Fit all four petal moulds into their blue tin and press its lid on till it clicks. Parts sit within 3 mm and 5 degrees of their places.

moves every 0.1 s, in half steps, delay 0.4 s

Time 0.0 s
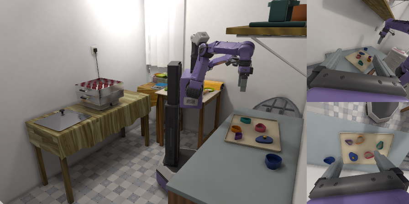C520 R624594554500600500524500597094e588549629 L673582681515507401402486484094e634608807

hold
B500500498
B500500494
B500500488
B500500482
B500500476
R498500499 B500500470
B500500464
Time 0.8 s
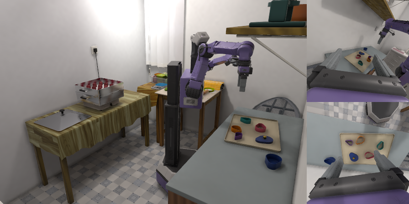C520 R623594553500600500525500597094e588549629 L673582680514507401402486485094e635608807

L499500497 B500500459
R498500499 B500500454
B500500449
R498500499 B500500444
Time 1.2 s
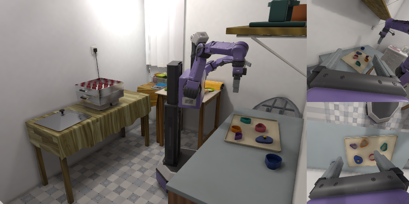C520 R612594549500600500532500595094e584549628 L672582672507507400401486493094e642608802

B500500440
B500500436
R498500499 B500500432
B500500428
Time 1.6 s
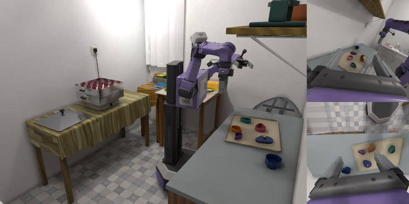C520 R591594544500600500546500589094e575549626 L668582657492507401401486507094e657608791

B500500425
R497500501 B500500422
B500500420
B500500418
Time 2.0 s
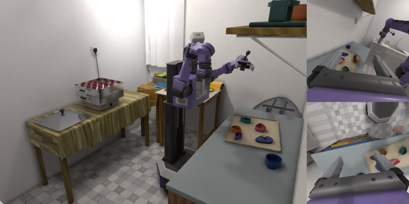C520 R563594542500600500562500578094e563549626 L660582637473507404404486526094e675608772

L498500499 B500500416
B500500414
B500500413
B500500413
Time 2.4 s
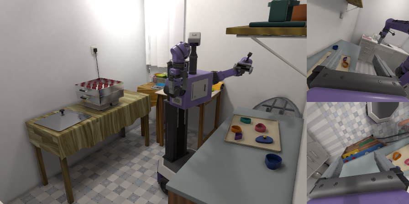C520 R528594548500600500579500562094e548549628 L645582617451507413413486548094e691608745

B500500413
B500500414
B500500415
B500500416
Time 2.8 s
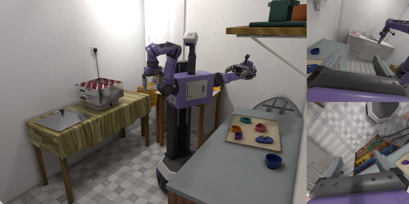C520 R493594562500600500592500540094e534549635 L624582599431507428428486568094e701608711

B500500417
B500500419
B500500422
B500500425
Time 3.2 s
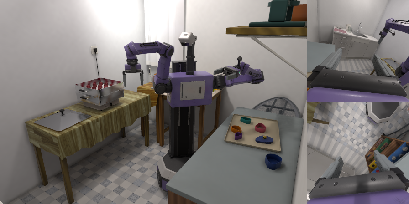C520 R463594585500600500599500515094e521549645 L599582588415507448448486584094e702608676

B500500428
B500500431
L502498501 B500500435
B500500440
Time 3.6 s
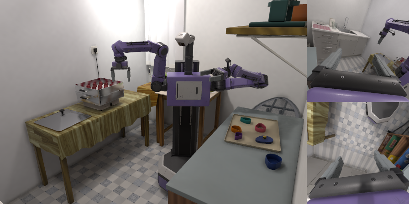C520 R442594613500600500600500491094e512549658 L574582583405507470469486594094e695608644

R501500498 B500500445
B500500449
B500500454
B500500459
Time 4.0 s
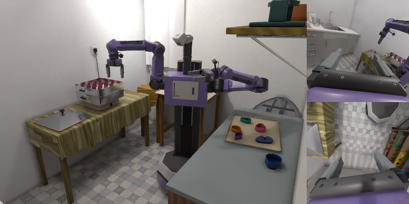C520 R429594640500600500596500471094e506549670 L553582584401507490489486598094e683608618

B500500465
L503500499 B500500471
R501498498 B500500476
B500500482
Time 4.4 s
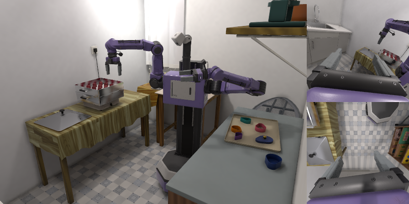C520 R423594660500600500590500457094e504549680 L538582587400507505504486599094e671608601

R502500497 B500500488
R501500498 B500500494
B502500498
B507500498
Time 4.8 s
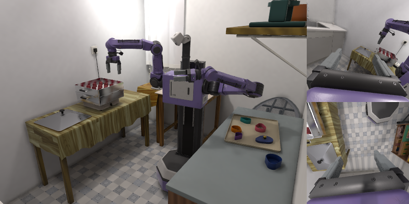C520 R421594673500600500586500450094e504549685 L529582590401507513512486598094e662608592

B515500496
L498502496 B523500493
B530500490
B536500488
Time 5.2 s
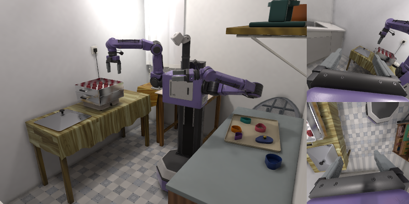C520 R421594675500600500586500448094e503549687 L528582590401507515514486598094e660608590

B542499486
B549499484
B554499483
B559499483
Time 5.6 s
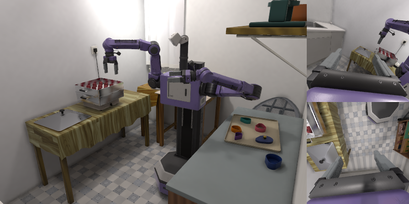C520 R415594669500600500584500446094e499549680 L520582582402507517516486598094e653608581

B563499481
B567499480
B569499478
B571498477
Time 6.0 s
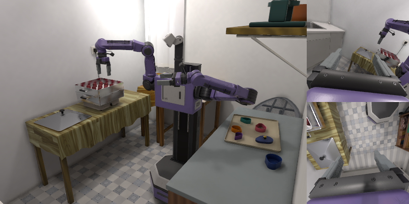C520 R403594658500600500582500442094e488549666 L503582566403507522521486597094e637608559

B572498477
B573498478
B573498479
B571498478
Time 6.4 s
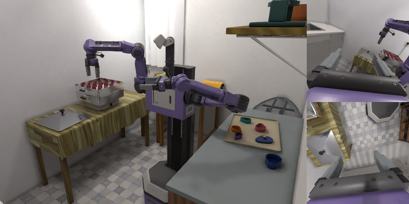C520 R385594644500600500578500437094e471549647 L480582546404507528527486595094e614608532

B569499479
R501500503 B567499480
B564499480
B559499481
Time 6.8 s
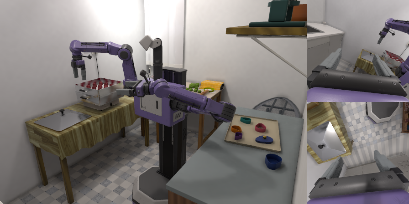C520 R365594630500600500573500432094e451549628 L453582526406507535533486593094e586608502

B554499483
B549499484
B544499486
B537499489
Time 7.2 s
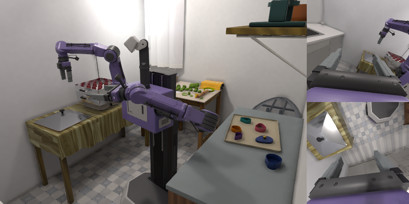C520 R346594619500600500569500428094e432549611 L427582509409507540539486591094e558608477

B530499492
B523500494
B516500497
B508500497
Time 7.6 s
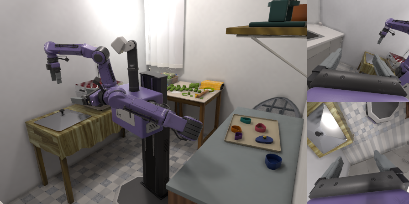C520 R333594612500600500565500424094e416549599 L408582499411507544543486589094e536608459

B503500499
B501500504
B502500511
B503500519
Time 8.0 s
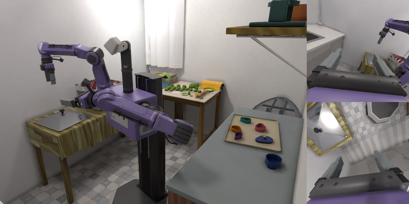C520 R326594608500600500564500423094e409549593 L400582494411507546545486588094e526608452

B504500526
R500500496 L501500498 B505500533
L503500499 B507500539
R499500497 B508500545
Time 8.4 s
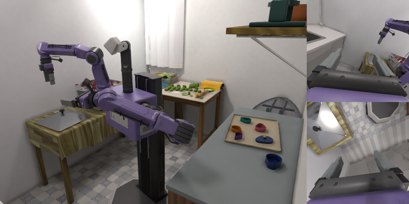C520 R325594605500600500566500425094e408549592 L401582493410507544543486589094e527608452

B509500551
R499500497 B509500556
L503500499 B510500561
B511500565
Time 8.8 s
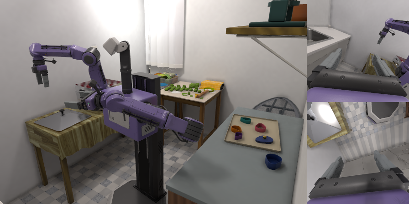C520 R321594588500600500573500432094e405549585 L409582484406507534533486593094e536608456

B512500570
R499500497 B513501575
B513501578
B513501581
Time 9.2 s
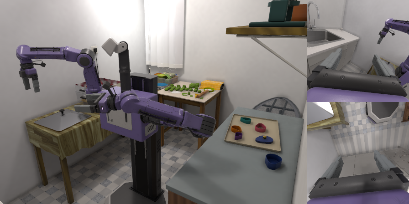C520 R318594560500600500584500445094e401549571 L422582472402507518517486598094e552608466

B514501583
B515501585
B515501586
L501500498 B515501588
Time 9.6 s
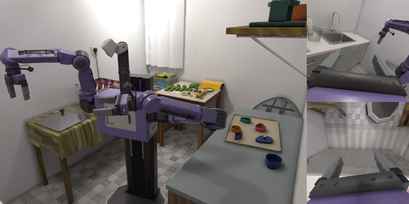C520 R321594523500600500594500465094e400549553 L442582460400507496495486599094e570608483

B515501588
B514501588
B514501587
B514501586
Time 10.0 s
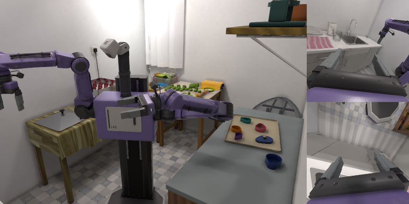C520 R334594483500600500599500489094e403549532 L467582453404507471471486595094e585608506

B515501584
B514501581
B513501578
B513501575
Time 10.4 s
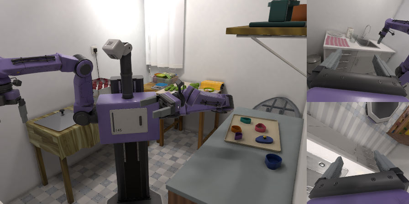C520 R358594447500600500599500515094e412549512 L494582452415507448448486584094e595608533

B512501571
B511501566
B510501562
B510501556
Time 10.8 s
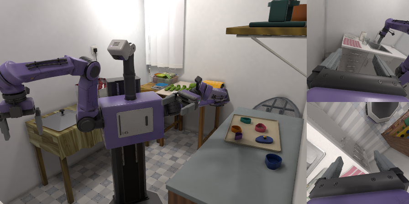C520 R387594420500600500592500538094e425549496 L519582457430507429429486569094e597608560

B509501551
R497500501 L498500499 B508501545
R497500501 B507501539
B506500532
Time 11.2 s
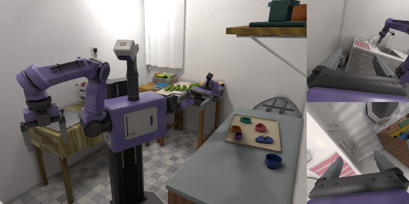C520 R416594404500600500583500555094e438549485 L537582466445507417417486554094e594608583

B505500526
R497500501 B503500520
L498500499 B502500514
B501500507
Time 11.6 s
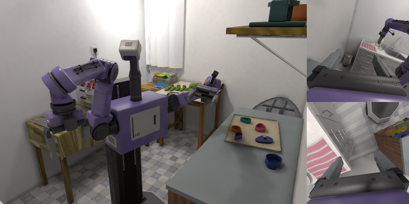C520 R436594397500600500575500566094e448549479 L549582473456507411411486543094e589608598

R497500501
hold
L498498499
hold
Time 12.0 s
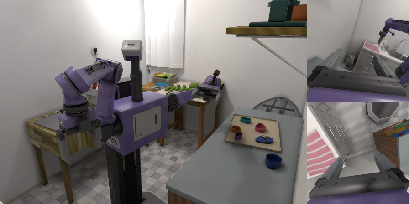C520 R445594394500600500572500570094e453549477 L553582477461507408409486538094e586608604

hold
L500500500
hold
hold
L519508507503490499460
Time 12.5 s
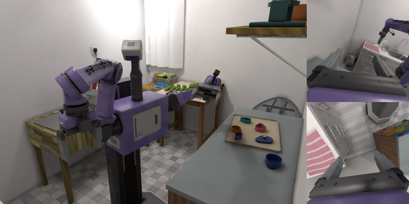C520 R444594394500600500572500570094e453549477 L553582476461507408408486538094e586608604

L542518515506476497460
L576534528510458494460
L604546537515442495500
L626554542516430496500
L637556547518424497460
L641558547520422498473
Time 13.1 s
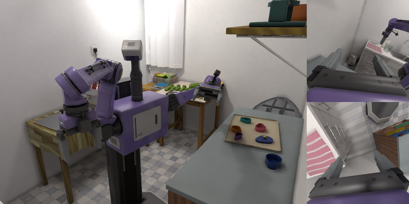C520 R444594394500600500572500570094e453549477 L556584477467509406406487531094e586609606

L642558550519420499500
L642558550520420502500
L641558551519420504500
L641558551519420507500
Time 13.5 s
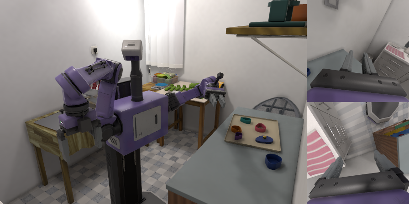C520 R444594394500600500572500570094e453549477 L575592484503518402401488495027e581614614

L638560552518420508500
L634560556517420510500
L626562559516422512500
L617560565515422513500
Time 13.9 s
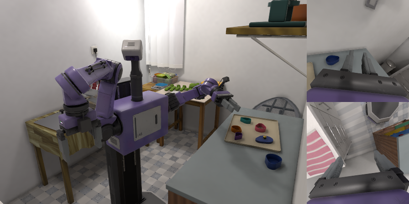C520 R444594394500600500572500570094e453549477 L598602491542529414412490453027e579617617

L610562570514422515500
L602562575513420517500
L593562579511420518500
L584562586510420519500
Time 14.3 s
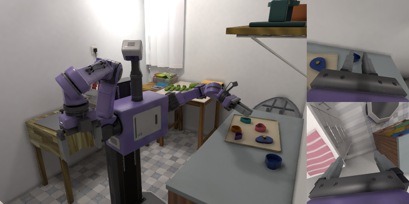C520 R444594394500600500572500570094e453549477 L619611500571539442440491421027e581614613

L575562590507422520500e521488459
L569562593505422519500
L564562597502422520500
L561564598500422521500
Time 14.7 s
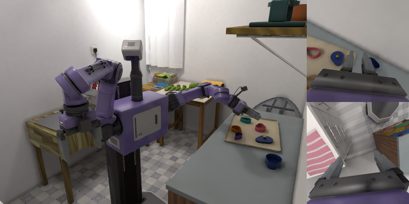C520 R444594394500600500572500570094e453549477 L635621512585548478479493403027e585610607

L559562598500422521500
L557562597497422521500
L555560596493422519500
L554562598492424518500
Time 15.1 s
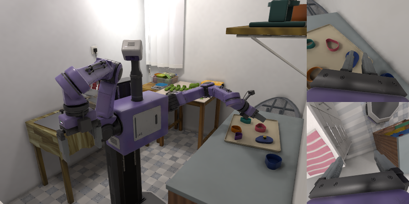C520 R444594394500600500572500570094e453549477 L647630526581557515521495402027e588609601

L553558595491424516500
L547554587490432513500
L540544574490442510500
L530534556492456507500
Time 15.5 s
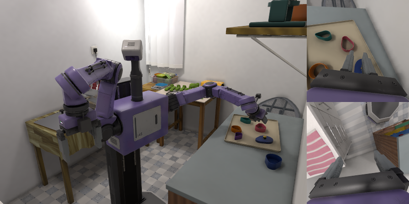C520 R444594394500600500572500570094e453549477 L656640542561566544560498420027e590607596

L521524540494470506500
L512514523496482502500
hold
hold
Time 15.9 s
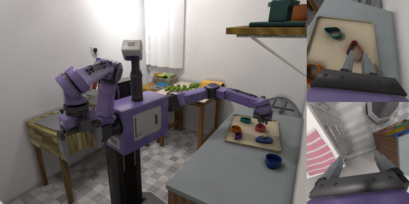C520 R444594394500600500572500570094e453549477 L664649555536573558585500448027e592608590

hold
hold
L495506509
L493514517
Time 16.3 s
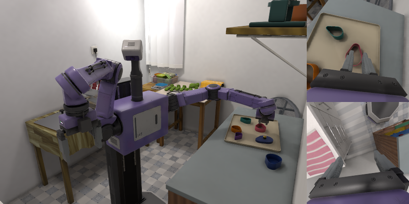C520 R444594394500600500572500570094e453549477 L666651559529574560590500457027e593609588

L493524519
L495530516
L497532510
L498528503
hold
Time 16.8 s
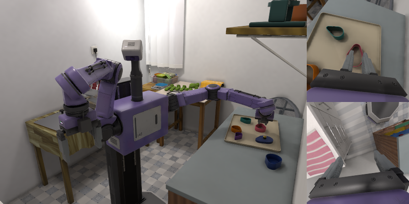C520 R444594394500600500572500570094e453549477 L665652561529574560590500457027e593609589

L500510500
hold
hold
hold
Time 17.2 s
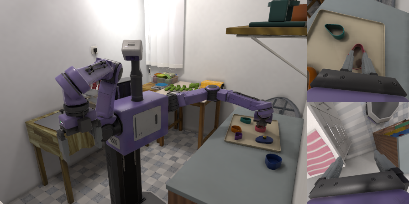C520 R444594394500600500572500570094e453549477 L665657562529574560590500457027e593611591

L498500499500500500512
hold
hold
hold
hold
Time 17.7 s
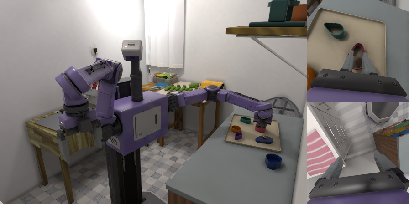C520 R444594394500600500572500570094e453549477 L665658562529574560590500457027e593612591

hold
L500480500
L500458500
L500434496500506500500
L497424489500512500500
L494436478502524501500
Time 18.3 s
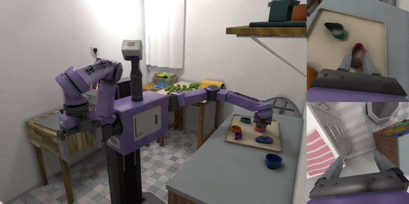C520 R444594394500600500572500570094e453549477 L665658562529574560590500457036e593612591

L492458465502536501500
L490480453500552500500
L490494441500564500500
L487500435500572500500
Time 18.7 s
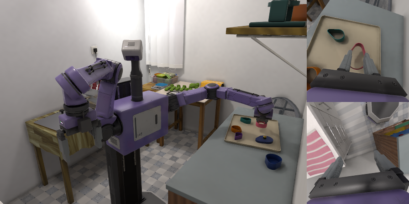C520 R444594394500600500572500570094e453549477 L665648561531575559589500454036e592609591

L484502431500574500500
L484504428500576500500
L484504428500576500500
L482504427498576499500
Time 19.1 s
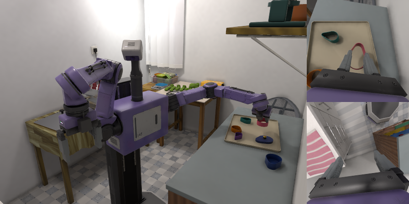C520 R444594394500600500572500570094e453549477 L663645554546574548572500431036e591608595

L482504427498576499500
L480504426497576501500
L479504428499576502500
L479504428499576502500
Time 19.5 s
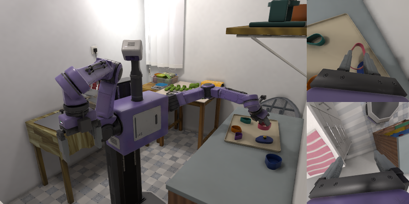C520 R444594394500600500572500570094e453549477 L661645542562574526538501407036e588611602

L479504428500576500500
L479504428498576499500
L479502428498576499500
L478502430497576501500
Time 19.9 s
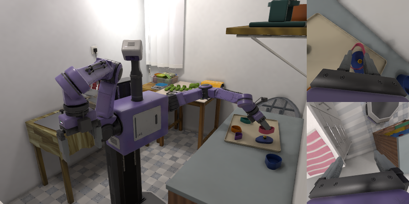C520 R444594394500600500572500570094e453549477 L658646531566575498497500400036e586614607

L476502429499578502500
L476504429500578500500
L476502429498578499500
L478502430498576499500
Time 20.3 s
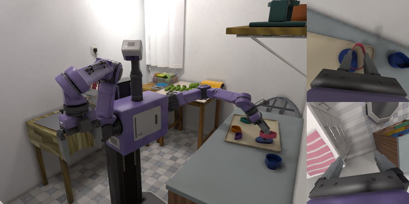C520 R444594394500600500572500570094e453549477 L654647519560575472457501410036e584615610

L477502431497576501500
L475504430499576502500e526494455
L474504432499576502500
L474504432500576500500
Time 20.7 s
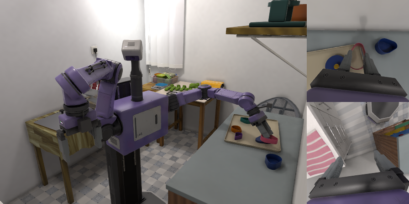C520 R444594394500600500572500570094e453549477 L650647508543575449423500436036e585615609

L473504434498576499500
L473502434498576499500
L473502434497576501500
L473502434498576499500
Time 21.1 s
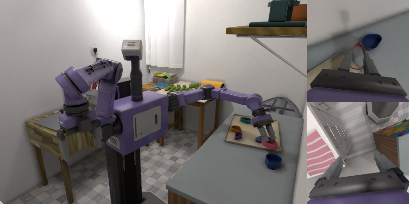C520 R444594394500600500572500570094e453549477 L646648497518575437404500472036e588614602

L474502437498576499500
L475502444498568499500
L477500452498558499500
L483500465500544500500
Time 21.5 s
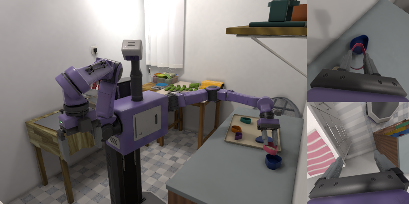C520 R444594394500600500572500570094e453549477 L642649487491575435401499513036e593612589

L489500475500530500500
hold
L497500494498508499500
hold
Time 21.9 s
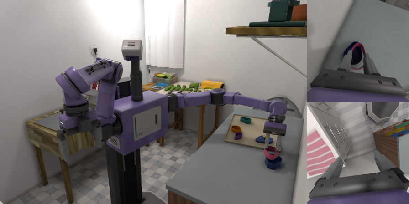C520 R444594394500600500572500570094e453549477 L638649478468575442412499548036e596611571

hold
L500500500500500500500
hold
hold
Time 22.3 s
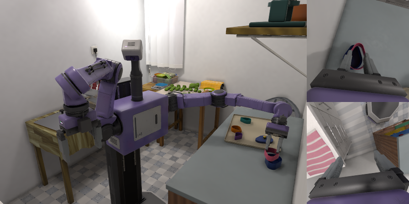C520 R444594394500600500572500570094e453549477 L637649476462575445418500557036e595611562

L506502497
L512506491
L515508490
L513508489500502500500
hold
L505502496
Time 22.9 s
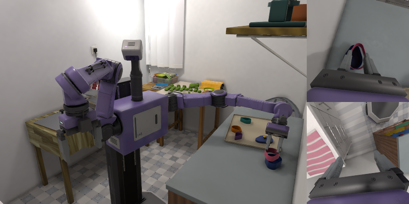C520 R444594394500600500572500570094e453549477 L638649476462575445418500557036e595611561

L503500499
hold
hold
hold
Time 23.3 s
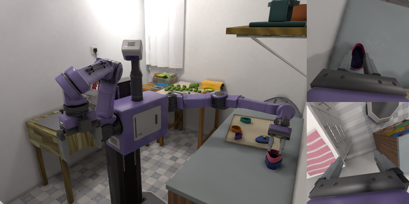C520 R444594394500600500572500570094e453549477 L640650474462575446418500557036e595612556

L500500500
L500502500
L500504500
L500506500
L500508500
L500508500
L500508500
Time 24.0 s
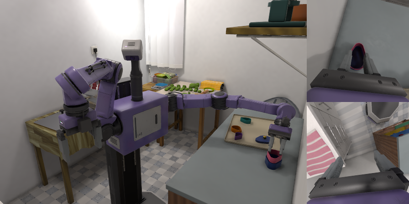C520 R444594394500600500572500570094e453549477 L640651474462575446418500557036e594612555

L500510500
L500514500
L500516500
L500516500
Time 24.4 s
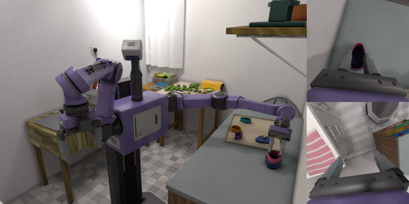C520 R444594394500600500572500570094e453549477 L640652474462575446418500557036e594612555

L500514500
L500514500
L500514500
L500516500
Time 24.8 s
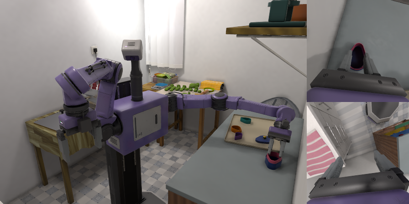C520 R444594394500600500572500570094e453549477 L640654474462575446418500557036e594613555

L500516500
hold
hold
hold
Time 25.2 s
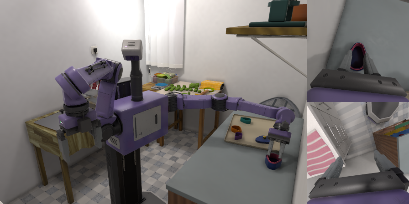C520 R444594394500600500572500570094e453549477 L640656474462575446418500557036e595614555

L499502502500500500490
hold
L500500500
hold
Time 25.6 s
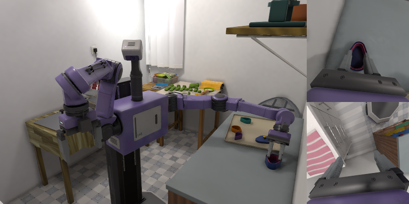C520 R444594394500600500572500570094e453549477 L640658474462575445418500557036e595615555

hold
hold
L499480502500498500494
L499462506500496500500
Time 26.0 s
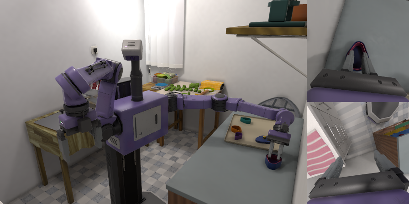C520 R444594394500600500572500570094e453549477 L640658474462575445418500557026e595615555

L496450523499490502500
L492450546499480502500
L486464573497468501500
L482480596496458502500
L475494615494448503500
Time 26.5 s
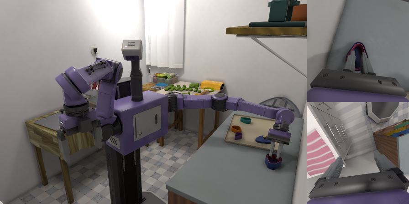C520 R444594394500600500572500570094e453549477 L640656474462574445418500557020e595614556

L473498627494444503500
L469500634492440502500
L465500637492440502500
L466502640493438500500
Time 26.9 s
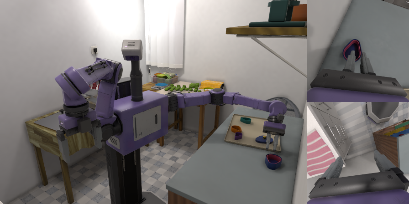C520 R444594394500600500572500570094e453549477 L639650484470574440410500544020e596612576

L466504640493438500500
L467504641493438500500
L469504642493438500500
L469504642494438499500e353536591
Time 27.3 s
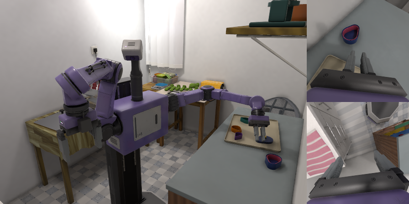C520 R444594394500600500572500570094e453549477 L635650504491571430401500513020e586616607

L470504640496440500500
L473504627497444498500
L477504612497452498500
L483504585498464499500
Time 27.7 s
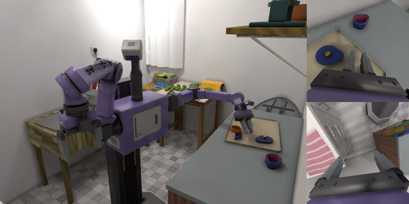C520 R444594394500600500572500570094e453549477 L630650527516568428402500479020e566624628

L489504558500474500500
L494502534
hold
L499502506500498500500
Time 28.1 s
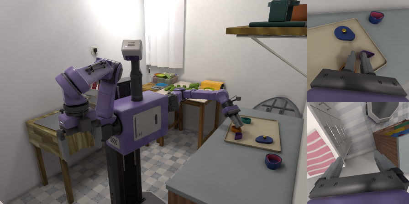C520 R444594394500600500572500570094e453549477 L626650547538565435414500450020e543628639

hold
hold
L500500500
L502500501
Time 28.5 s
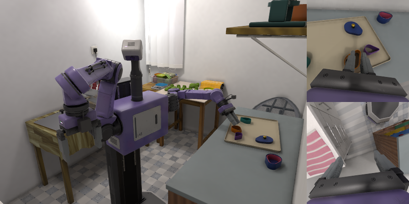C520 R444594394500600500572500570094e453549477 L624651555546565439420500440020e535630641

L508506507
L515512511500498500500
L514522512
L513528510
L506530506
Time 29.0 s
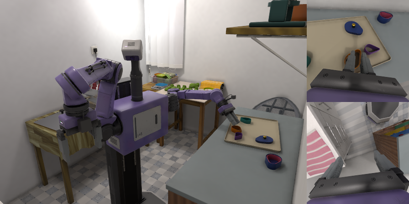C520 R444594394500600500572500570094e453549477 L624651555546565439420500440020e535630641

L503526502
L502518501
hold
hold
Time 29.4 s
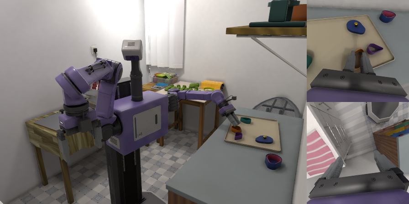C520 R444594394500600500572500570094e453549477 L626654557546565440420500439020e535630641

hold
hold
L498500499500500500511
hold
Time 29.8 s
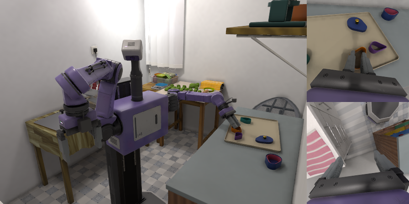C520 R444594394500600500572500570094e453549477 L627657557546565440420500439020e535631641

hold
hold
hold
hold
L500478500
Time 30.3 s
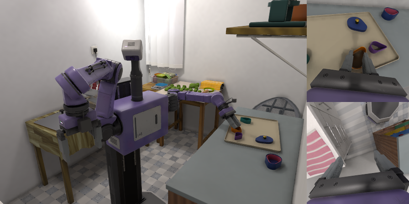C520 R444594394500600500572500570094e453549477 L627657557546565440420500439029e535631641

L500456500
L503432490500504500500e522486499
L504424477500508500500e537480496
L508440449500516500500
L512462424500522500500
L516486392500532500500
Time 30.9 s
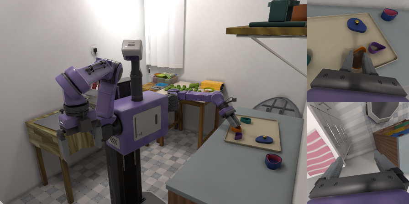C520 R444594394500600500572500570094e453549477 L627655557546565440421500439029e535631641

L522498370500540500500
L524506354500544500500
L524506350498546499500
L523508347498546499500
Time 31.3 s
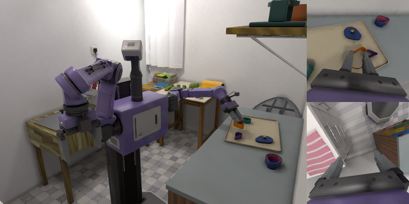C520 R444594394500600500572500570094e453549477 L628645551542565437417500445029e543628639

L522508349498546499500
L522508349498546499500
L524508350499546497500
L524508350499546497500
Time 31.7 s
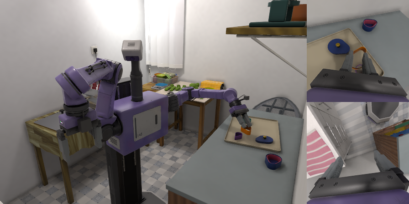C520 R444594394500600500572500570094e453549477 L631645529526565429406500465029e563624631

L523508352499544497500
L521508367500540500500
L518506385498534499500
L513504413498526499500
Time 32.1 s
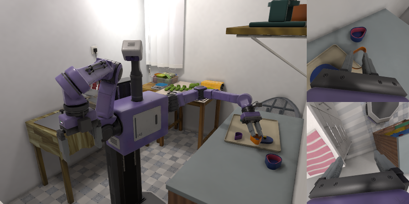C520 R444594394500600500572500570094e453549477 L635646506507565424400499490029e581618614

L509504441498518499500
L506502466
hold
L501500494500502500500
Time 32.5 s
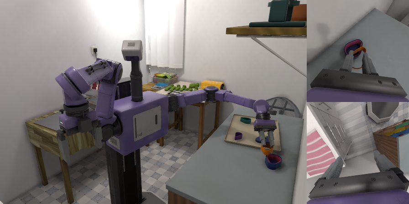C520 R444594394500600500572500570094e453549477 L638648484490565425401500513029e593614592

hold
hold
hold
hold
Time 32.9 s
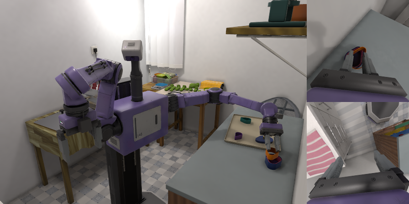C520 R444594394500600500572500570094e453549477 L639648476484565426402500521029e595613582

L504502493
L508506486
L509510484
L510512487
hold
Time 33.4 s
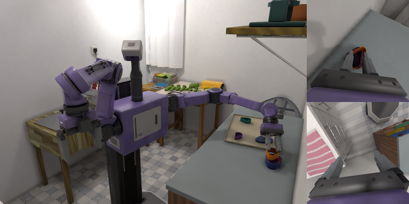C520 R444594394500600500572500570094e453549477 L639648476483565426402500522029e595613581

hold
L501502498
hold
hold
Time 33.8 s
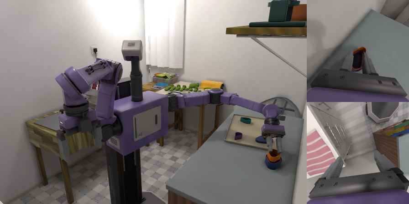C520 R444594394500600500572500570094e453549477 L640649474483565426402500522029e595613579

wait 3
L500502500
L500506500
L500508500
L500508500
L500506500
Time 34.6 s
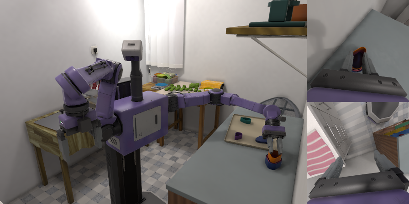C520 R444594394500600500572500570094e453549477 L641650473483565426402500522029e596614578

L499508502
L497512501
L497514501
L500516500
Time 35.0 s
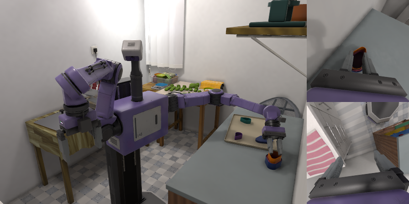C520 R444594394500600500572500570094e453549477 L641651473483565426402500522029e596614578

L500516500
L500516500
L500514500
L500514500
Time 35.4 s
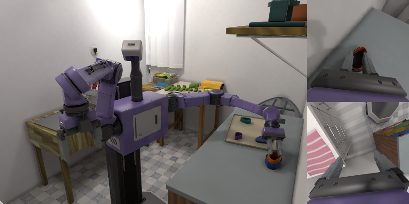C520 R444594394500600500572500570094e453549477 L641653473483565426402500522029e596615578

L500514500
hold
L500506500
hold
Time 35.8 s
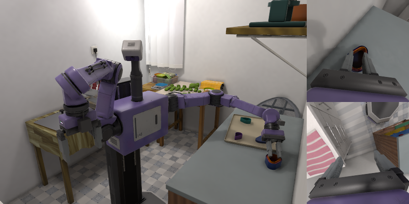C520 R444594394500600500572500570094e453549477 L641656473483565426402500522029e596616578

hold
hold
L500500500501500498490
hold
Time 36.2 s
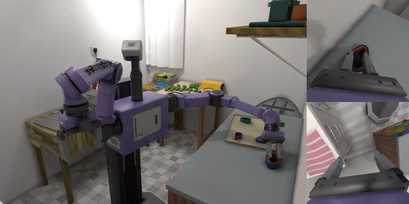C520 R444594394500600500572500570094e453549477 L641657473483565426402500522029e596616578

hold
hold
hold
hold
L499482502499500502493
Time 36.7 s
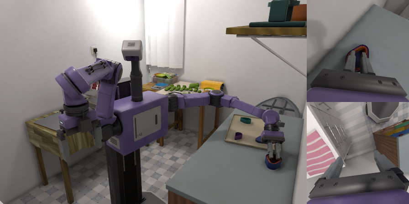C520 R444594394500600500572500570094e453549477 L641657473484565426402500522019e596616578

L500464507
L500450523500496500500
L503450543500492500500
L506464573500488500500
L508480595498484499500
L509494616498480499500
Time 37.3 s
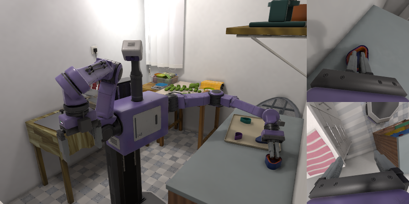C520 R444594394500600500572500570094e453549477 L641655473484565426402500522012e596616578

L510500631499478502500
L511502638499476502500
L511502640499476502500
L510504642500476500500
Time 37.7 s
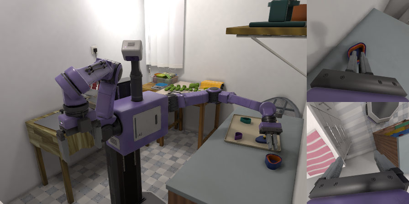C520 R444594394500600500572500570094e453549477 L642649483488565425401500516012e594614588

L510504642500476500500
L510504642499476502500
L510504642499474502500e429520579
L510504642499474502500
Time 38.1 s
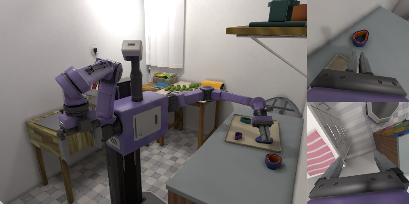C520 R444594394500600500572500570094e453549477 L644649504498564423400500503012e586617606

L512504643500474500500
L511502645500476500500
L511502645500476500500
L510504642500476500500
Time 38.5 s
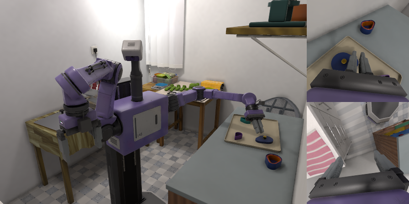C520 R444594394500600500572500570094e453549477 L646649526508564423401500489012e575621620

L510504642500474500500
L510504642500474500500e441506531
L511502638500476500500
L509504625500478500500
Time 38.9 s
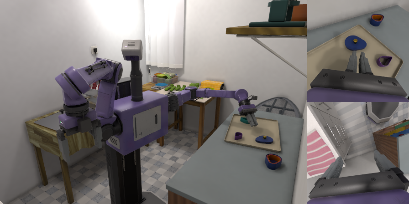C520 R444594394500600500572500570094e453549477 L648650549519563425403500476012e564624630

L509502604500482500500
L507502580500486500500
L503502555500490500500
L503500532
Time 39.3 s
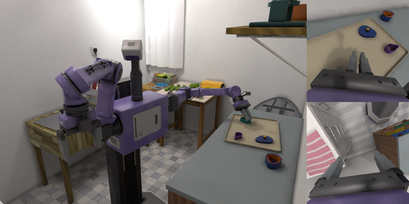C520 R444594394500600500572500570094e453549477 L650651572529563428407500462012e554626636

L501500514
hold
hold
hold
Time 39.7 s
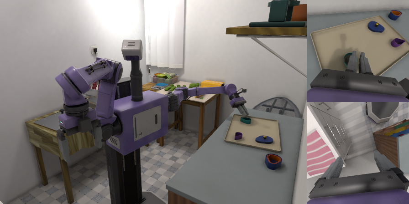C520 R444594394500600500572500570094e453549477 L651651586536563431411500454012e549626637

L514504496
L525508493
L530518492
L526526492500498500500
L516530496
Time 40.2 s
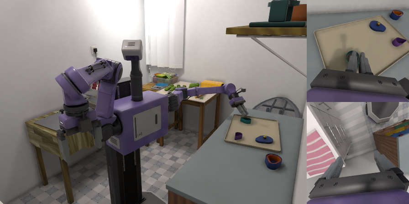C520 R444594394500600500572500570094e453549477 L651651588536563431412500453012e548626638

L508528498
L503518499
hold
L500504500
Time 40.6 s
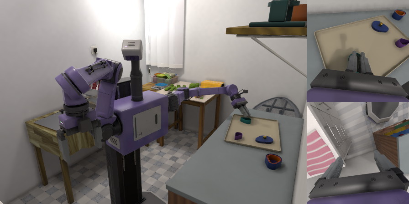C520 R444594394500600500572500570094e453549477 L655653587536563431412500453012e552626636

hold
hold
L500500500500500500512
hold
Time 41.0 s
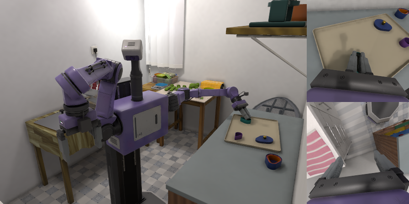C520 R444594394500600500572500570094e453549477 L656657587537563432412500453012e553627636

hold
hold
hold
hold
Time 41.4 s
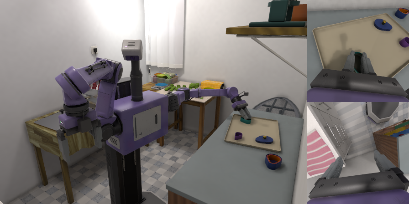C520 R444594394500600500572500570094e453549477 L656657587537563432412500452022e553627636

L500480500
L499458497
L498436492500498500500e499482502
L497426482499494502500
L495438460500484500500
L492458438500474500500
L487480410500462500500
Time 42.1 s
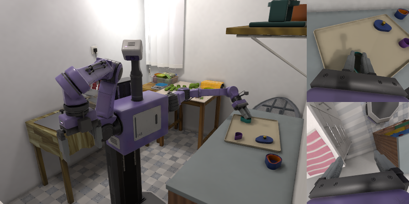C520 R444594394500600500572500570094e453549477 L656655587537563432412500453022e553627636

L484492387500454500500
L481500373500448500500
L480502366498446499500
L478502362498444499500
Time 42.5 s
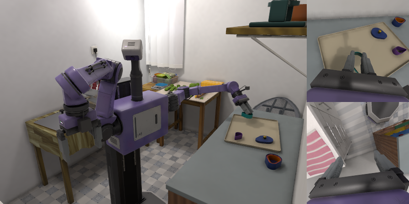C520 R444594394500600500572500570094e453549477 L655645582541563434416500446022e552625636

L479502361498444499500
L479502363497444498500
L481500364498442496500
L480500366498442496500
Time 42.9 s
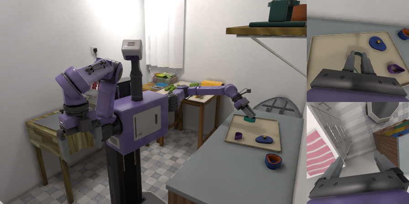C520 R444594394500600500572500570094e453549477 L653645564557564449433501426022e552623637

L480500366498442496500
L480500366498442496500
L478502365499442497500e621502327
L477502367498442499500
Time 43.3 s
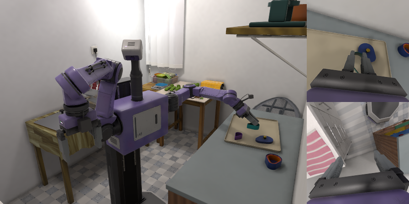C520 R444594394500600500572500570094e453549477 L649646542569564468457501410022e565619629

L474504365500444500500
L472504364500444500500
L472504364500444500500
L472504364501444498500
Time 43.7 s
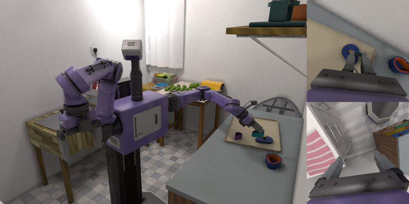C520 R444594394500600500572500570094e453549477 L646646521577563491488501401022e586618607

L472502368501446498500
L472502380499452497500
L476500398498458499500
L482500423498470499500
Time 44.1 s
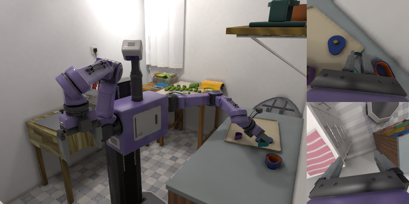C520 R444594394500600500572500570094e453549477 L643647500576564515519501402022e596616575

L487500446500480500500
L492502470500488500500
hold
hold
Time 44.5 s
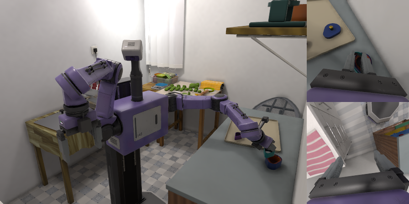C520 R444594394500600500572500570094e453549477 L639648480569563536546501411022e591612544

L501500498
hold
hold
hold
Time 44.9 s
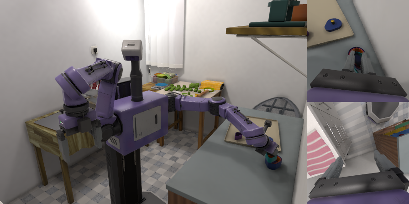C520 R444594394500600500572500570094e453549477 L637648473565563542554501416022e586612533

L509502508
L520502514
L530504520
L534506522500502500500
L528510519
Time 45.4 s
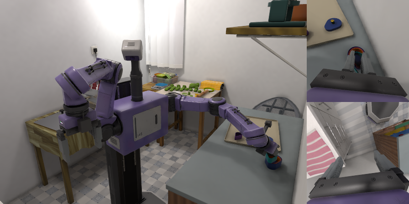C520 R444594394500600500572500570094e453549477 L637648473565563542554500416022e585612532

L518510513
L509508508
hold
L502502501
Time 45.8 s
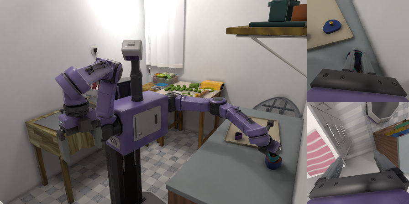C520 R444594394500600500572500570094e453549477 L642648476565563542554501416022e587613534

hold
hold
hold
L500502500
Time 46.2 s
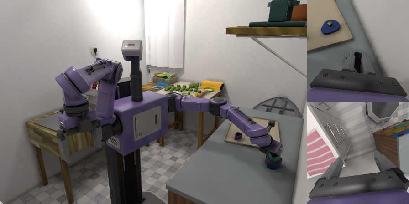C520 R444594394500600500572500570094e453549477 L644650477565563542554500416022e588614536

L500504500
L500506500
L500506500
L500508500
L500508500
L500512500
L500514500
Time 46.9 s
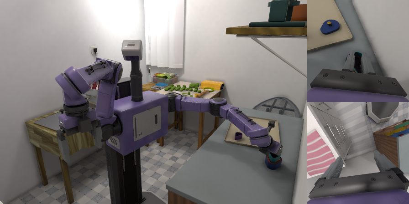C520 R444594394500600500572500570094e453549477 L644650477565563542554500416022e588614536

L500516500
L500514500
L500514500
L500514500
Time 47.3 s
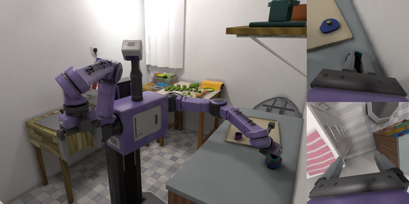C520 R444594394500600500572500570094e453549477 L644652477565563542553500416022e588615536

L499516502
L499516502
L499512502500498500500
L499508502
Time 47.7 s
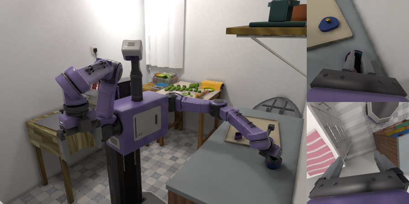C520 R444594394500600500572500570094e453549477 L644654477565563542554500416022e588617536

hold
hold
hold
L500500500500500500490
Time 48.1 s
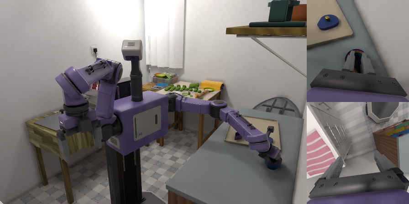C520 R444594394500600500572500570094e453549477 L644657477565563542554500416022e588618536

hold
hold
hold
hold
hold
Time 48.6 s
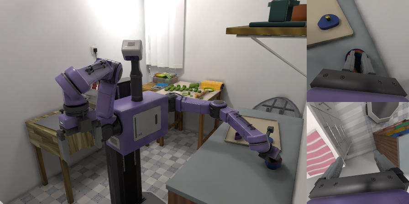C520 R444594394500600500572500570094e453549477 L644657477565563542554500416018e588618536

L499480502500500500495
L498462508
L491450527500502500500
L484454551499506502500
L476470581499510502500e538480605
L470488605499512502500e539486633
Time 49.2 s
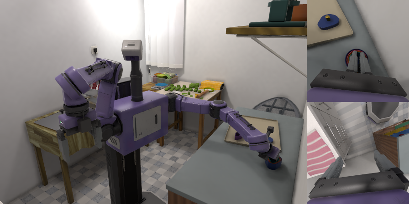C520 R444594394500600500572500570094e453549477 L644657477565563542554501416004e588618536

L463500624499514502500
L460506637499516502500
L457508642498516503500
L456508641500516504500
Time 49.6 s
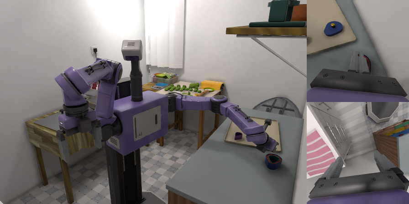C520 R444594394500600500572500570094e453549477 L642649483566563540552500414004e591613544

L459508627501514503500
L464508611501512503500
L473506583501510503500
L482504559
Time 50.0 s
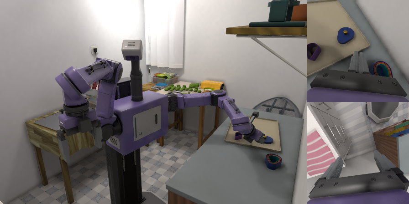C520 R444594394500600500572500570094e453549477 L636650504569564533544499410004e596612569

L490502533
L495502516
L499502506500500500500
hold
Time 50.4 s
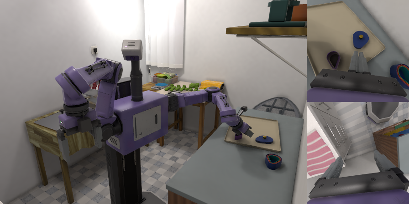C520 R444594394500600500572500570094e453549477 L630651522571565528537499407004e593614591

L499500502
hold
L498500503
L493502517
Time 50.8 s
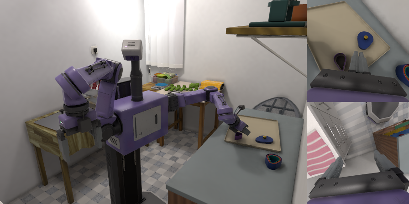C520 R444594394500600500572500570094e453549477 L629651526571565527535500407004e591614595

L487504534
L481506554
L476506565
L478514559
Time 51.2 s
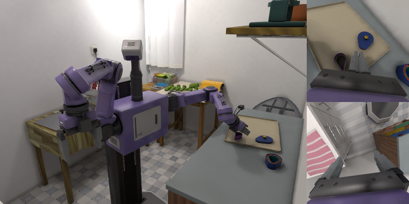C520 R444594394500600500572500570094e453549477 L629651527571565527535500406004e591614596

L481520545500500500500
L488526528
L495528513
L497522505
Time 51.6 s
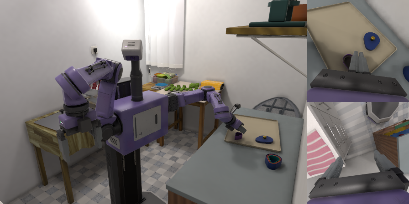C520 R444594394500600500572500570094e453549477 L626652535571565526535500406004e588616603

L499512502
hold
hold
L500500500500500500512
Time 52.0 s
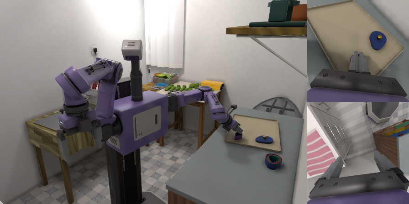C520 R444594394500600500572500570094e453549477 L624656539571565526535500406004e585618608

hold
hold
hold
hold
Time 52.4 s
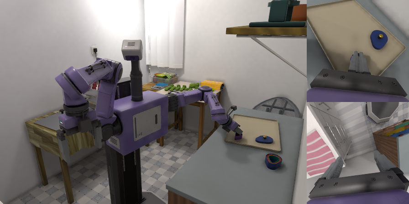C520 R444594394500600500572500570094e453549477 L624657539571565527535500406004e585618608

hold
L500478500
L501456498
L502434492
L504426481500498500500
L509440457500496500500
L513462429500494500500e540476419
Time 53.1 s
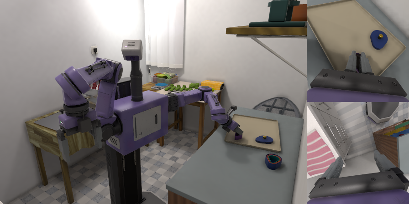C520 R444594394500600500572500570094e453549477 L624656539571565527535500406015e585618608

L521484399500490500500
L524500378500488500500
L526508363500488500500
L527510356500488500500e526478342
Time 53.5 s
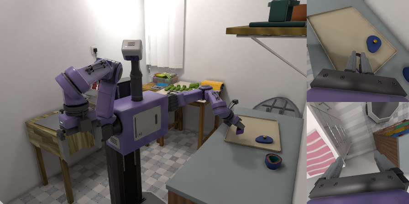C520 R444594394500600500572500570094e453549477 L625646537571565527536500407015e587615606

L527510354500488500500
L528510355498488499500
L528510355498488499500
L529510357498488499500
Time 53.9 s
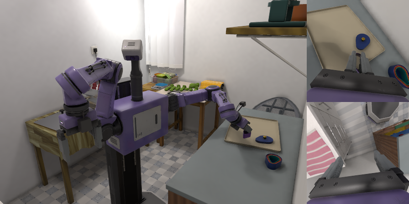C520 R444594394500600500572500570094e453549477 L629644519569565532542500409015e594611586

L524510371498490499500
L520508389498492499500
L516506417498494499500
L512504443
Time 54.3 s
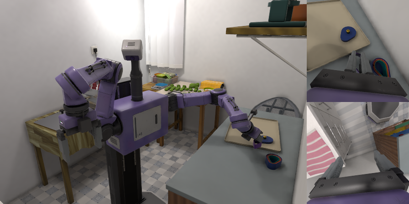C520 R444594394500600500572500570094e453549477 L633646496566565537548500412015e595609560

hold
L504502486
hold
L501500498
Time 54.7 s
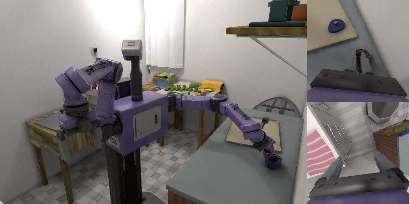C520 R444594394500600500572500570094e453549477 L636647478564566541553500416015e589611538

hold
hold
L510502506
L520504514
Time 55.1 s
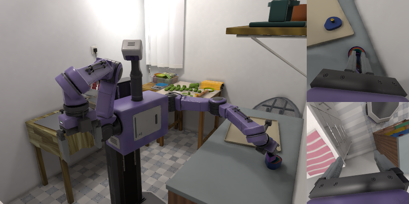C520 R444594394500600500572500570094e453549477 L637648474564566541554500416015e586613534

L530504520
L534506522
L528508519
L520510514
hold
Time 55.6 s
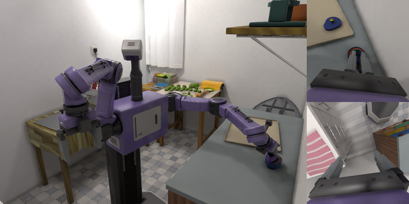C520 R444594394500600500572500570094e453549477 L638648474564566540554500416015e587613534

hold
hold
hold
hold
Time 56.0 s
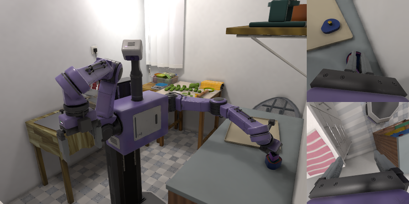C520 R444594394500600500572500570094e453549477 L643649477564566540554500416015e588614536

L500502500
L500504500
L500506500
L500506500
L500508500
L500508500
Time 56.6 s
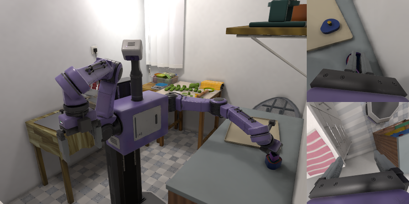C520 R444594394500600500572500570094e453549477 L644650478564566540554500416015e588615537

L500510500
L500512500
L500514500
L500514500
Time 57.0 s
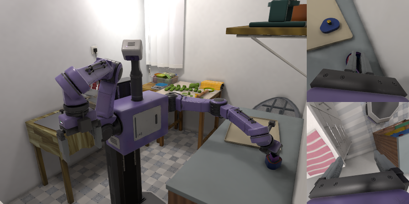C520 R444594394500600500572500570094e453549477 L644651478564566540554500416015e588615537

L500516500
L500516500
L500516500
L500514500
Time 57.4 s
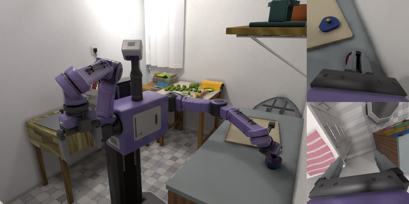C520 R444594394500600500572500570094e453549477 L644653477564565540554500416015e588616537

L500512500500498500500
L498510499
hold
L497504501500498500500
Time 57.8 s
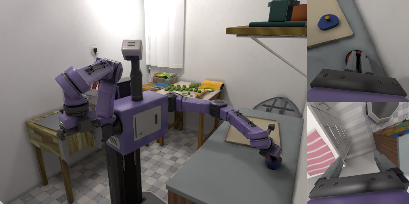C520 R444594394500600500572500570094e453549477 L644655477564566540554500416015e588618537

hold
hold
L500500500
hold
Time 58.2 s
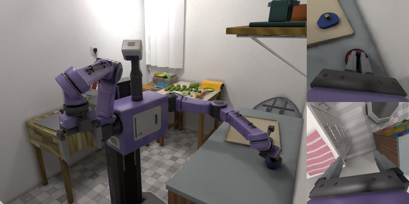C520 R444594394500600500572500570094e453549477 L644657477563566541554500416015e588618536

hold
L500500500500500500493
hold
hold
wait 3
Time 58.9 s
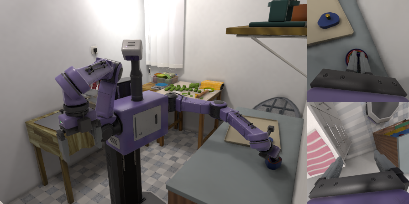C520 R444594394500600500572500570094e453549477 L643657477563565541555500416005e588618536

L501482503
L501466505500504500500
L504452521500512500500
L509454540500524500500
L515468562501538498500
L522484582501548498500e541516653
L524498599501558498500
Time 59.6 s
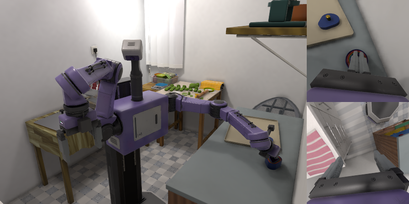C520 R444594394500600500572500570094e453549477 L644655478563565541555500416005e588617537

L525502609501564498500
L524502615501570498500
L523502617501572498500
L522502619501572498500
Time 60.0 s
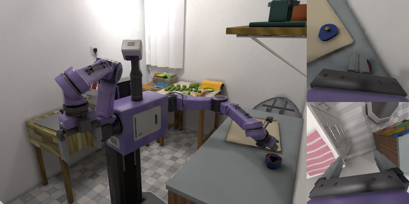C520 R444594394500600500572500570094e453549477 L646649485570565529539500408005e594615552

L522504619499572497500
L521504616499570497500
L519502610498568499500
L516502600498562499500
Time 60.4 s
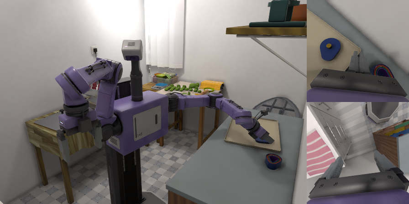C520 R444594394500600500572500570094e453549477 L650650503576565502503500400005e595621584

L516500585497552498500
L513500565497540498500
L511498545497526498500
L507498525498516499500
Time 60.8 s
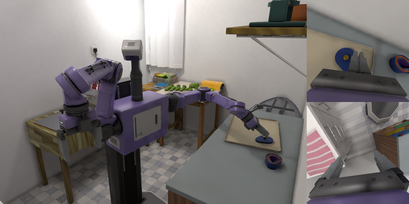C520 R444594394500600500572500570094e453549477 L654651521572564474465501406005e582619613

L503500511
hold
hold
hold
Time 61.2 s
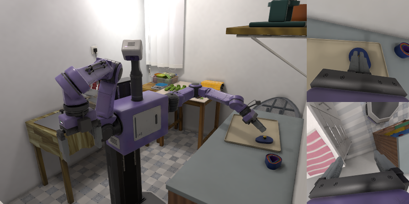C520 R444594394500600500572500570094e453549477 L656651533564563456443500418005e571616625

hold
L503502483500500500528
L505506468
L506512457
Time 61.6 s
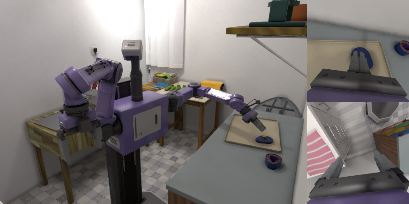C520 R444594394500600500572500570094e453549477 L656651535562563453440500420005e570616626

L506518457
L504526470
L503532483
L501534494
L499530497
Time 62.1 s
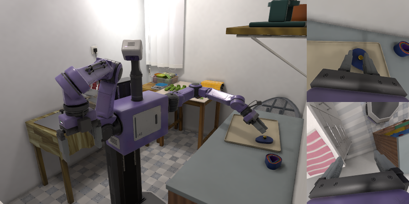C520 R444594394500600500572500570094e453549477 L657652531562563453440500420033e572617624

L498520499
hold
hold
hold
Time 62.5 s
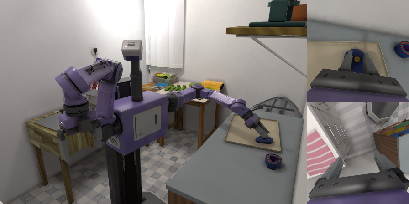C520 R444594394500600500572500570094e453549477 L657656527562563453440500420033e575618621

hold
L500500500500500500467
hold
hold
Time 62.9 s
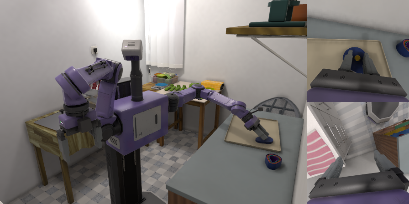C520 R444594394500600500572500570094e453549477 L657659527562563453440500420033e575618621

hold
hold
hold
L500482500
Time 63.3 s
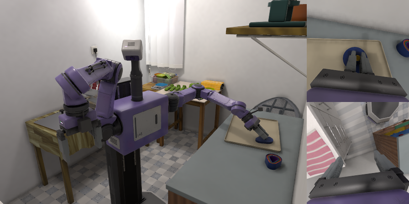C520 R444594394500600500572500570094e453549477 L657659527562563453440500420016e575618621

L500464500
L499440497500498500500
L496430491500494500500
L488438472500484500500
L481456452500474500500
L473478431500460500500
L465494413500450500500
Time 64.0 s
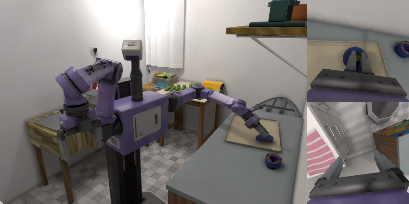C520 R444594394500600500572500570094e453549477 L657655527562563453440500420016e575618621

L460504401500442500500e579522379
L455508393501438498500e579524351
L453510390499438497500
L452510391498438499500
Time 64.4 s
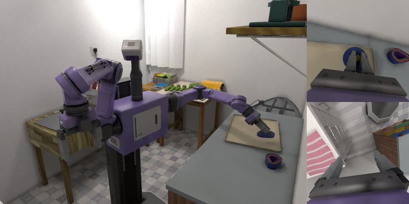C520 R444594394500600500572500570094e453549477 L655647521567563461450500413016e579618616

L455512402498446499500
L461508420500454500500
L469504441501466498500
L479502460501476498500
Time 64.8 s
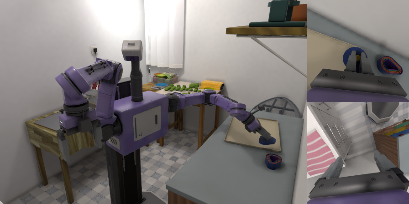C520 R444594394500600500572500570094e453549477 L649648505576563485480500402016e591621596

L488502477
hold
hold
hold
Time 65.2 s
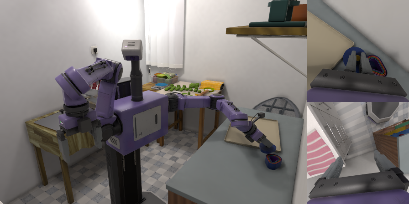C520 R444594394500600500572500570094e453549477 L642649491577563505507500400016e596620572

hold
L503502483
L505504464
L508504442
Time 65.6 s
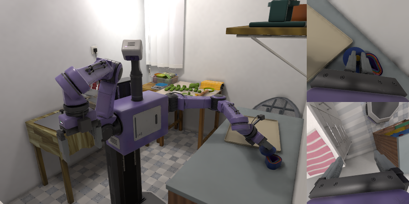C520 R444594394500600500572500570094e453549477 L641650488577563510513500401016e596619567

L509506432
L508504438
L505504452
L503506471
L501508487
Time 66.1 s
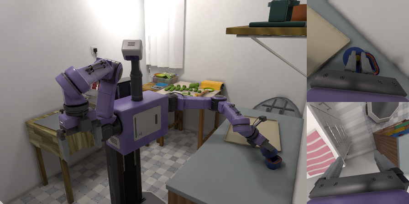C520 R444594394500600500572500570094e453549477 L641650484577563510513500401016e596620562

L500514496
L501516498
L500514500
hold
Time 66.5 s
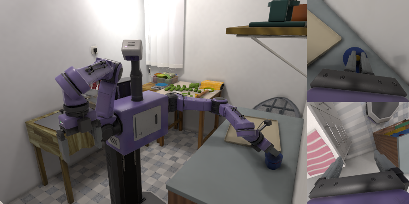C520 R444594394500600500572500570094e453549477 L642651475577563510513500401016e594620554

hold
hold
L500506500
L500512500
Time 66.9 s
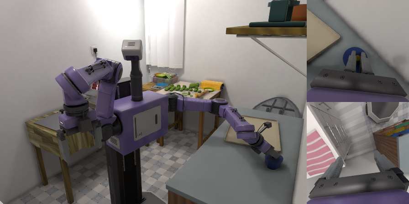C520 R444594394500600500572500570094e453549477 L643653475577563510512500401016e594621553

L500518500
L500524500
L500532500
L500538500
L500544500
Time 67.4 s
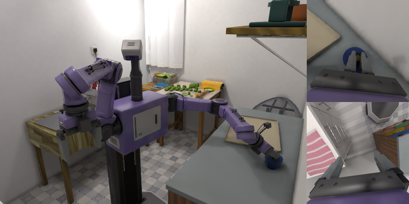C520 R444594394500600500572500570094e453549477 L642654475578562510512500401016e594622553

L502548501
L502548501
hold
hold
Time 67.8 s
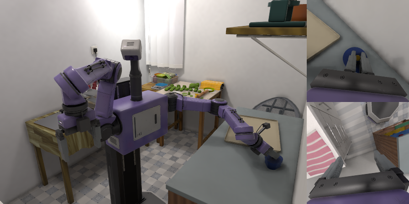C520 R444594395500600500572500570094e453549477 L642654475579560509512499401016e594622553

hold
L502532501
L502516501
L502506501
L502496501
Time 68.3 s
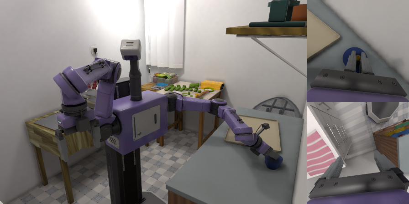C520 R443594395500600500572500570094e453549477 L642654475580559509512498401016e594623553

L502494501
hold
L500494500
hold
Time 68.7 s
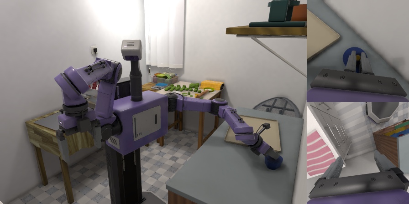C520 R444594394500600500572500570094e453549477 L642654475579561509512499401016e594622553

hold
hold
hold
L500502500
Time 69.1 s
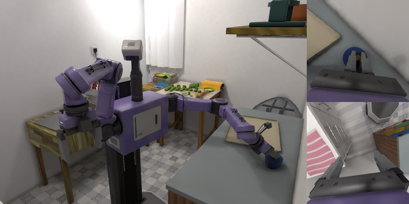C520 R444594394500600500572500570094e453549477 L643654475577563510512500401016e594621553

hold
L499504502
L499504502
hold
Le500508500
L500502500
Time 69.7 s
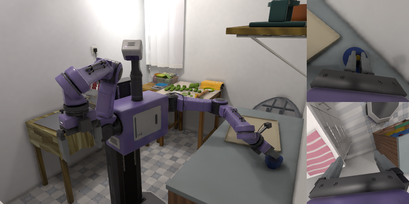C520 R444594394500600500572500570094e453549477 L643654475577563510512500401016e594621553

hold
hold
hold
L500502500499500502500
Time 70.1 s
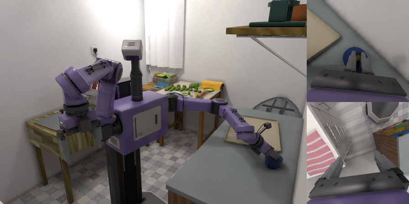C520 R444594394500600500572500570094e453549477 L643654475577563510512500401016e594621553

hold
L500502500499500502524
hold
hold
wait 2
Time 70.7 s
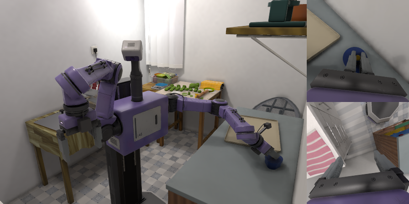C520 R444594394500600500572500570094e453549477 L643654475577563510513500401016e594622553

hold
L499484502500500500540
L496466502500500500540
L491444508500500500535
L480432514
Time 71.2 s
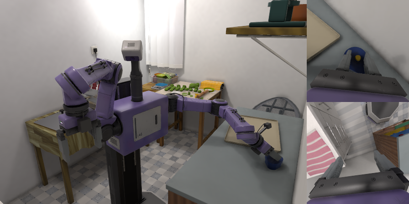C520 R444594394500600500572500570094e453549477 L642654475577563510512500401040e594622553

L469428526
L458428533
L453432538
L453438538
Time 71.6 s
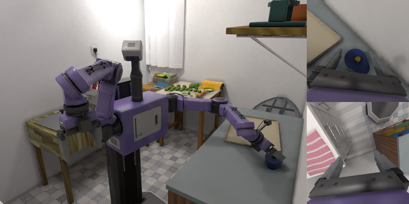C520 R444594394500600500572500570094e453549477 L642649475577563510512500401094e594620554

L461450531
L473464523
L483480513
hold
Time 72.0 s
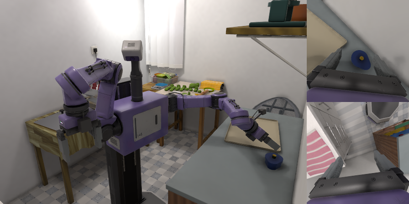C520 R444594394500600500572500570094e453549477 L635638480577563509512500401094e595613558

L496498502
hold
hold
hold
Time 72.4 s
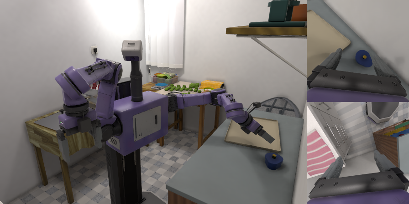C520 R444594394500600500572500570094e453549477 L631632484577563509512500401094e595608562

hold
hold
hold
hold
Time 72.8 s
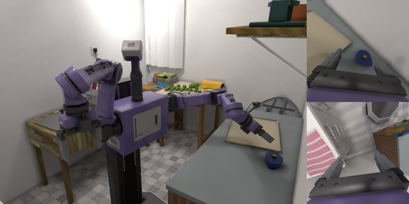C520 R444594394500600500572500570094e453549477 L631632484577563510512500401094e595608562

hold
hold
hold
hold
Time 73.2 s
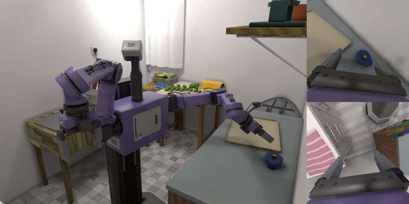C520 R444594394500600500572500570094e453549477 L631632484577563510513500401094e595608562

done
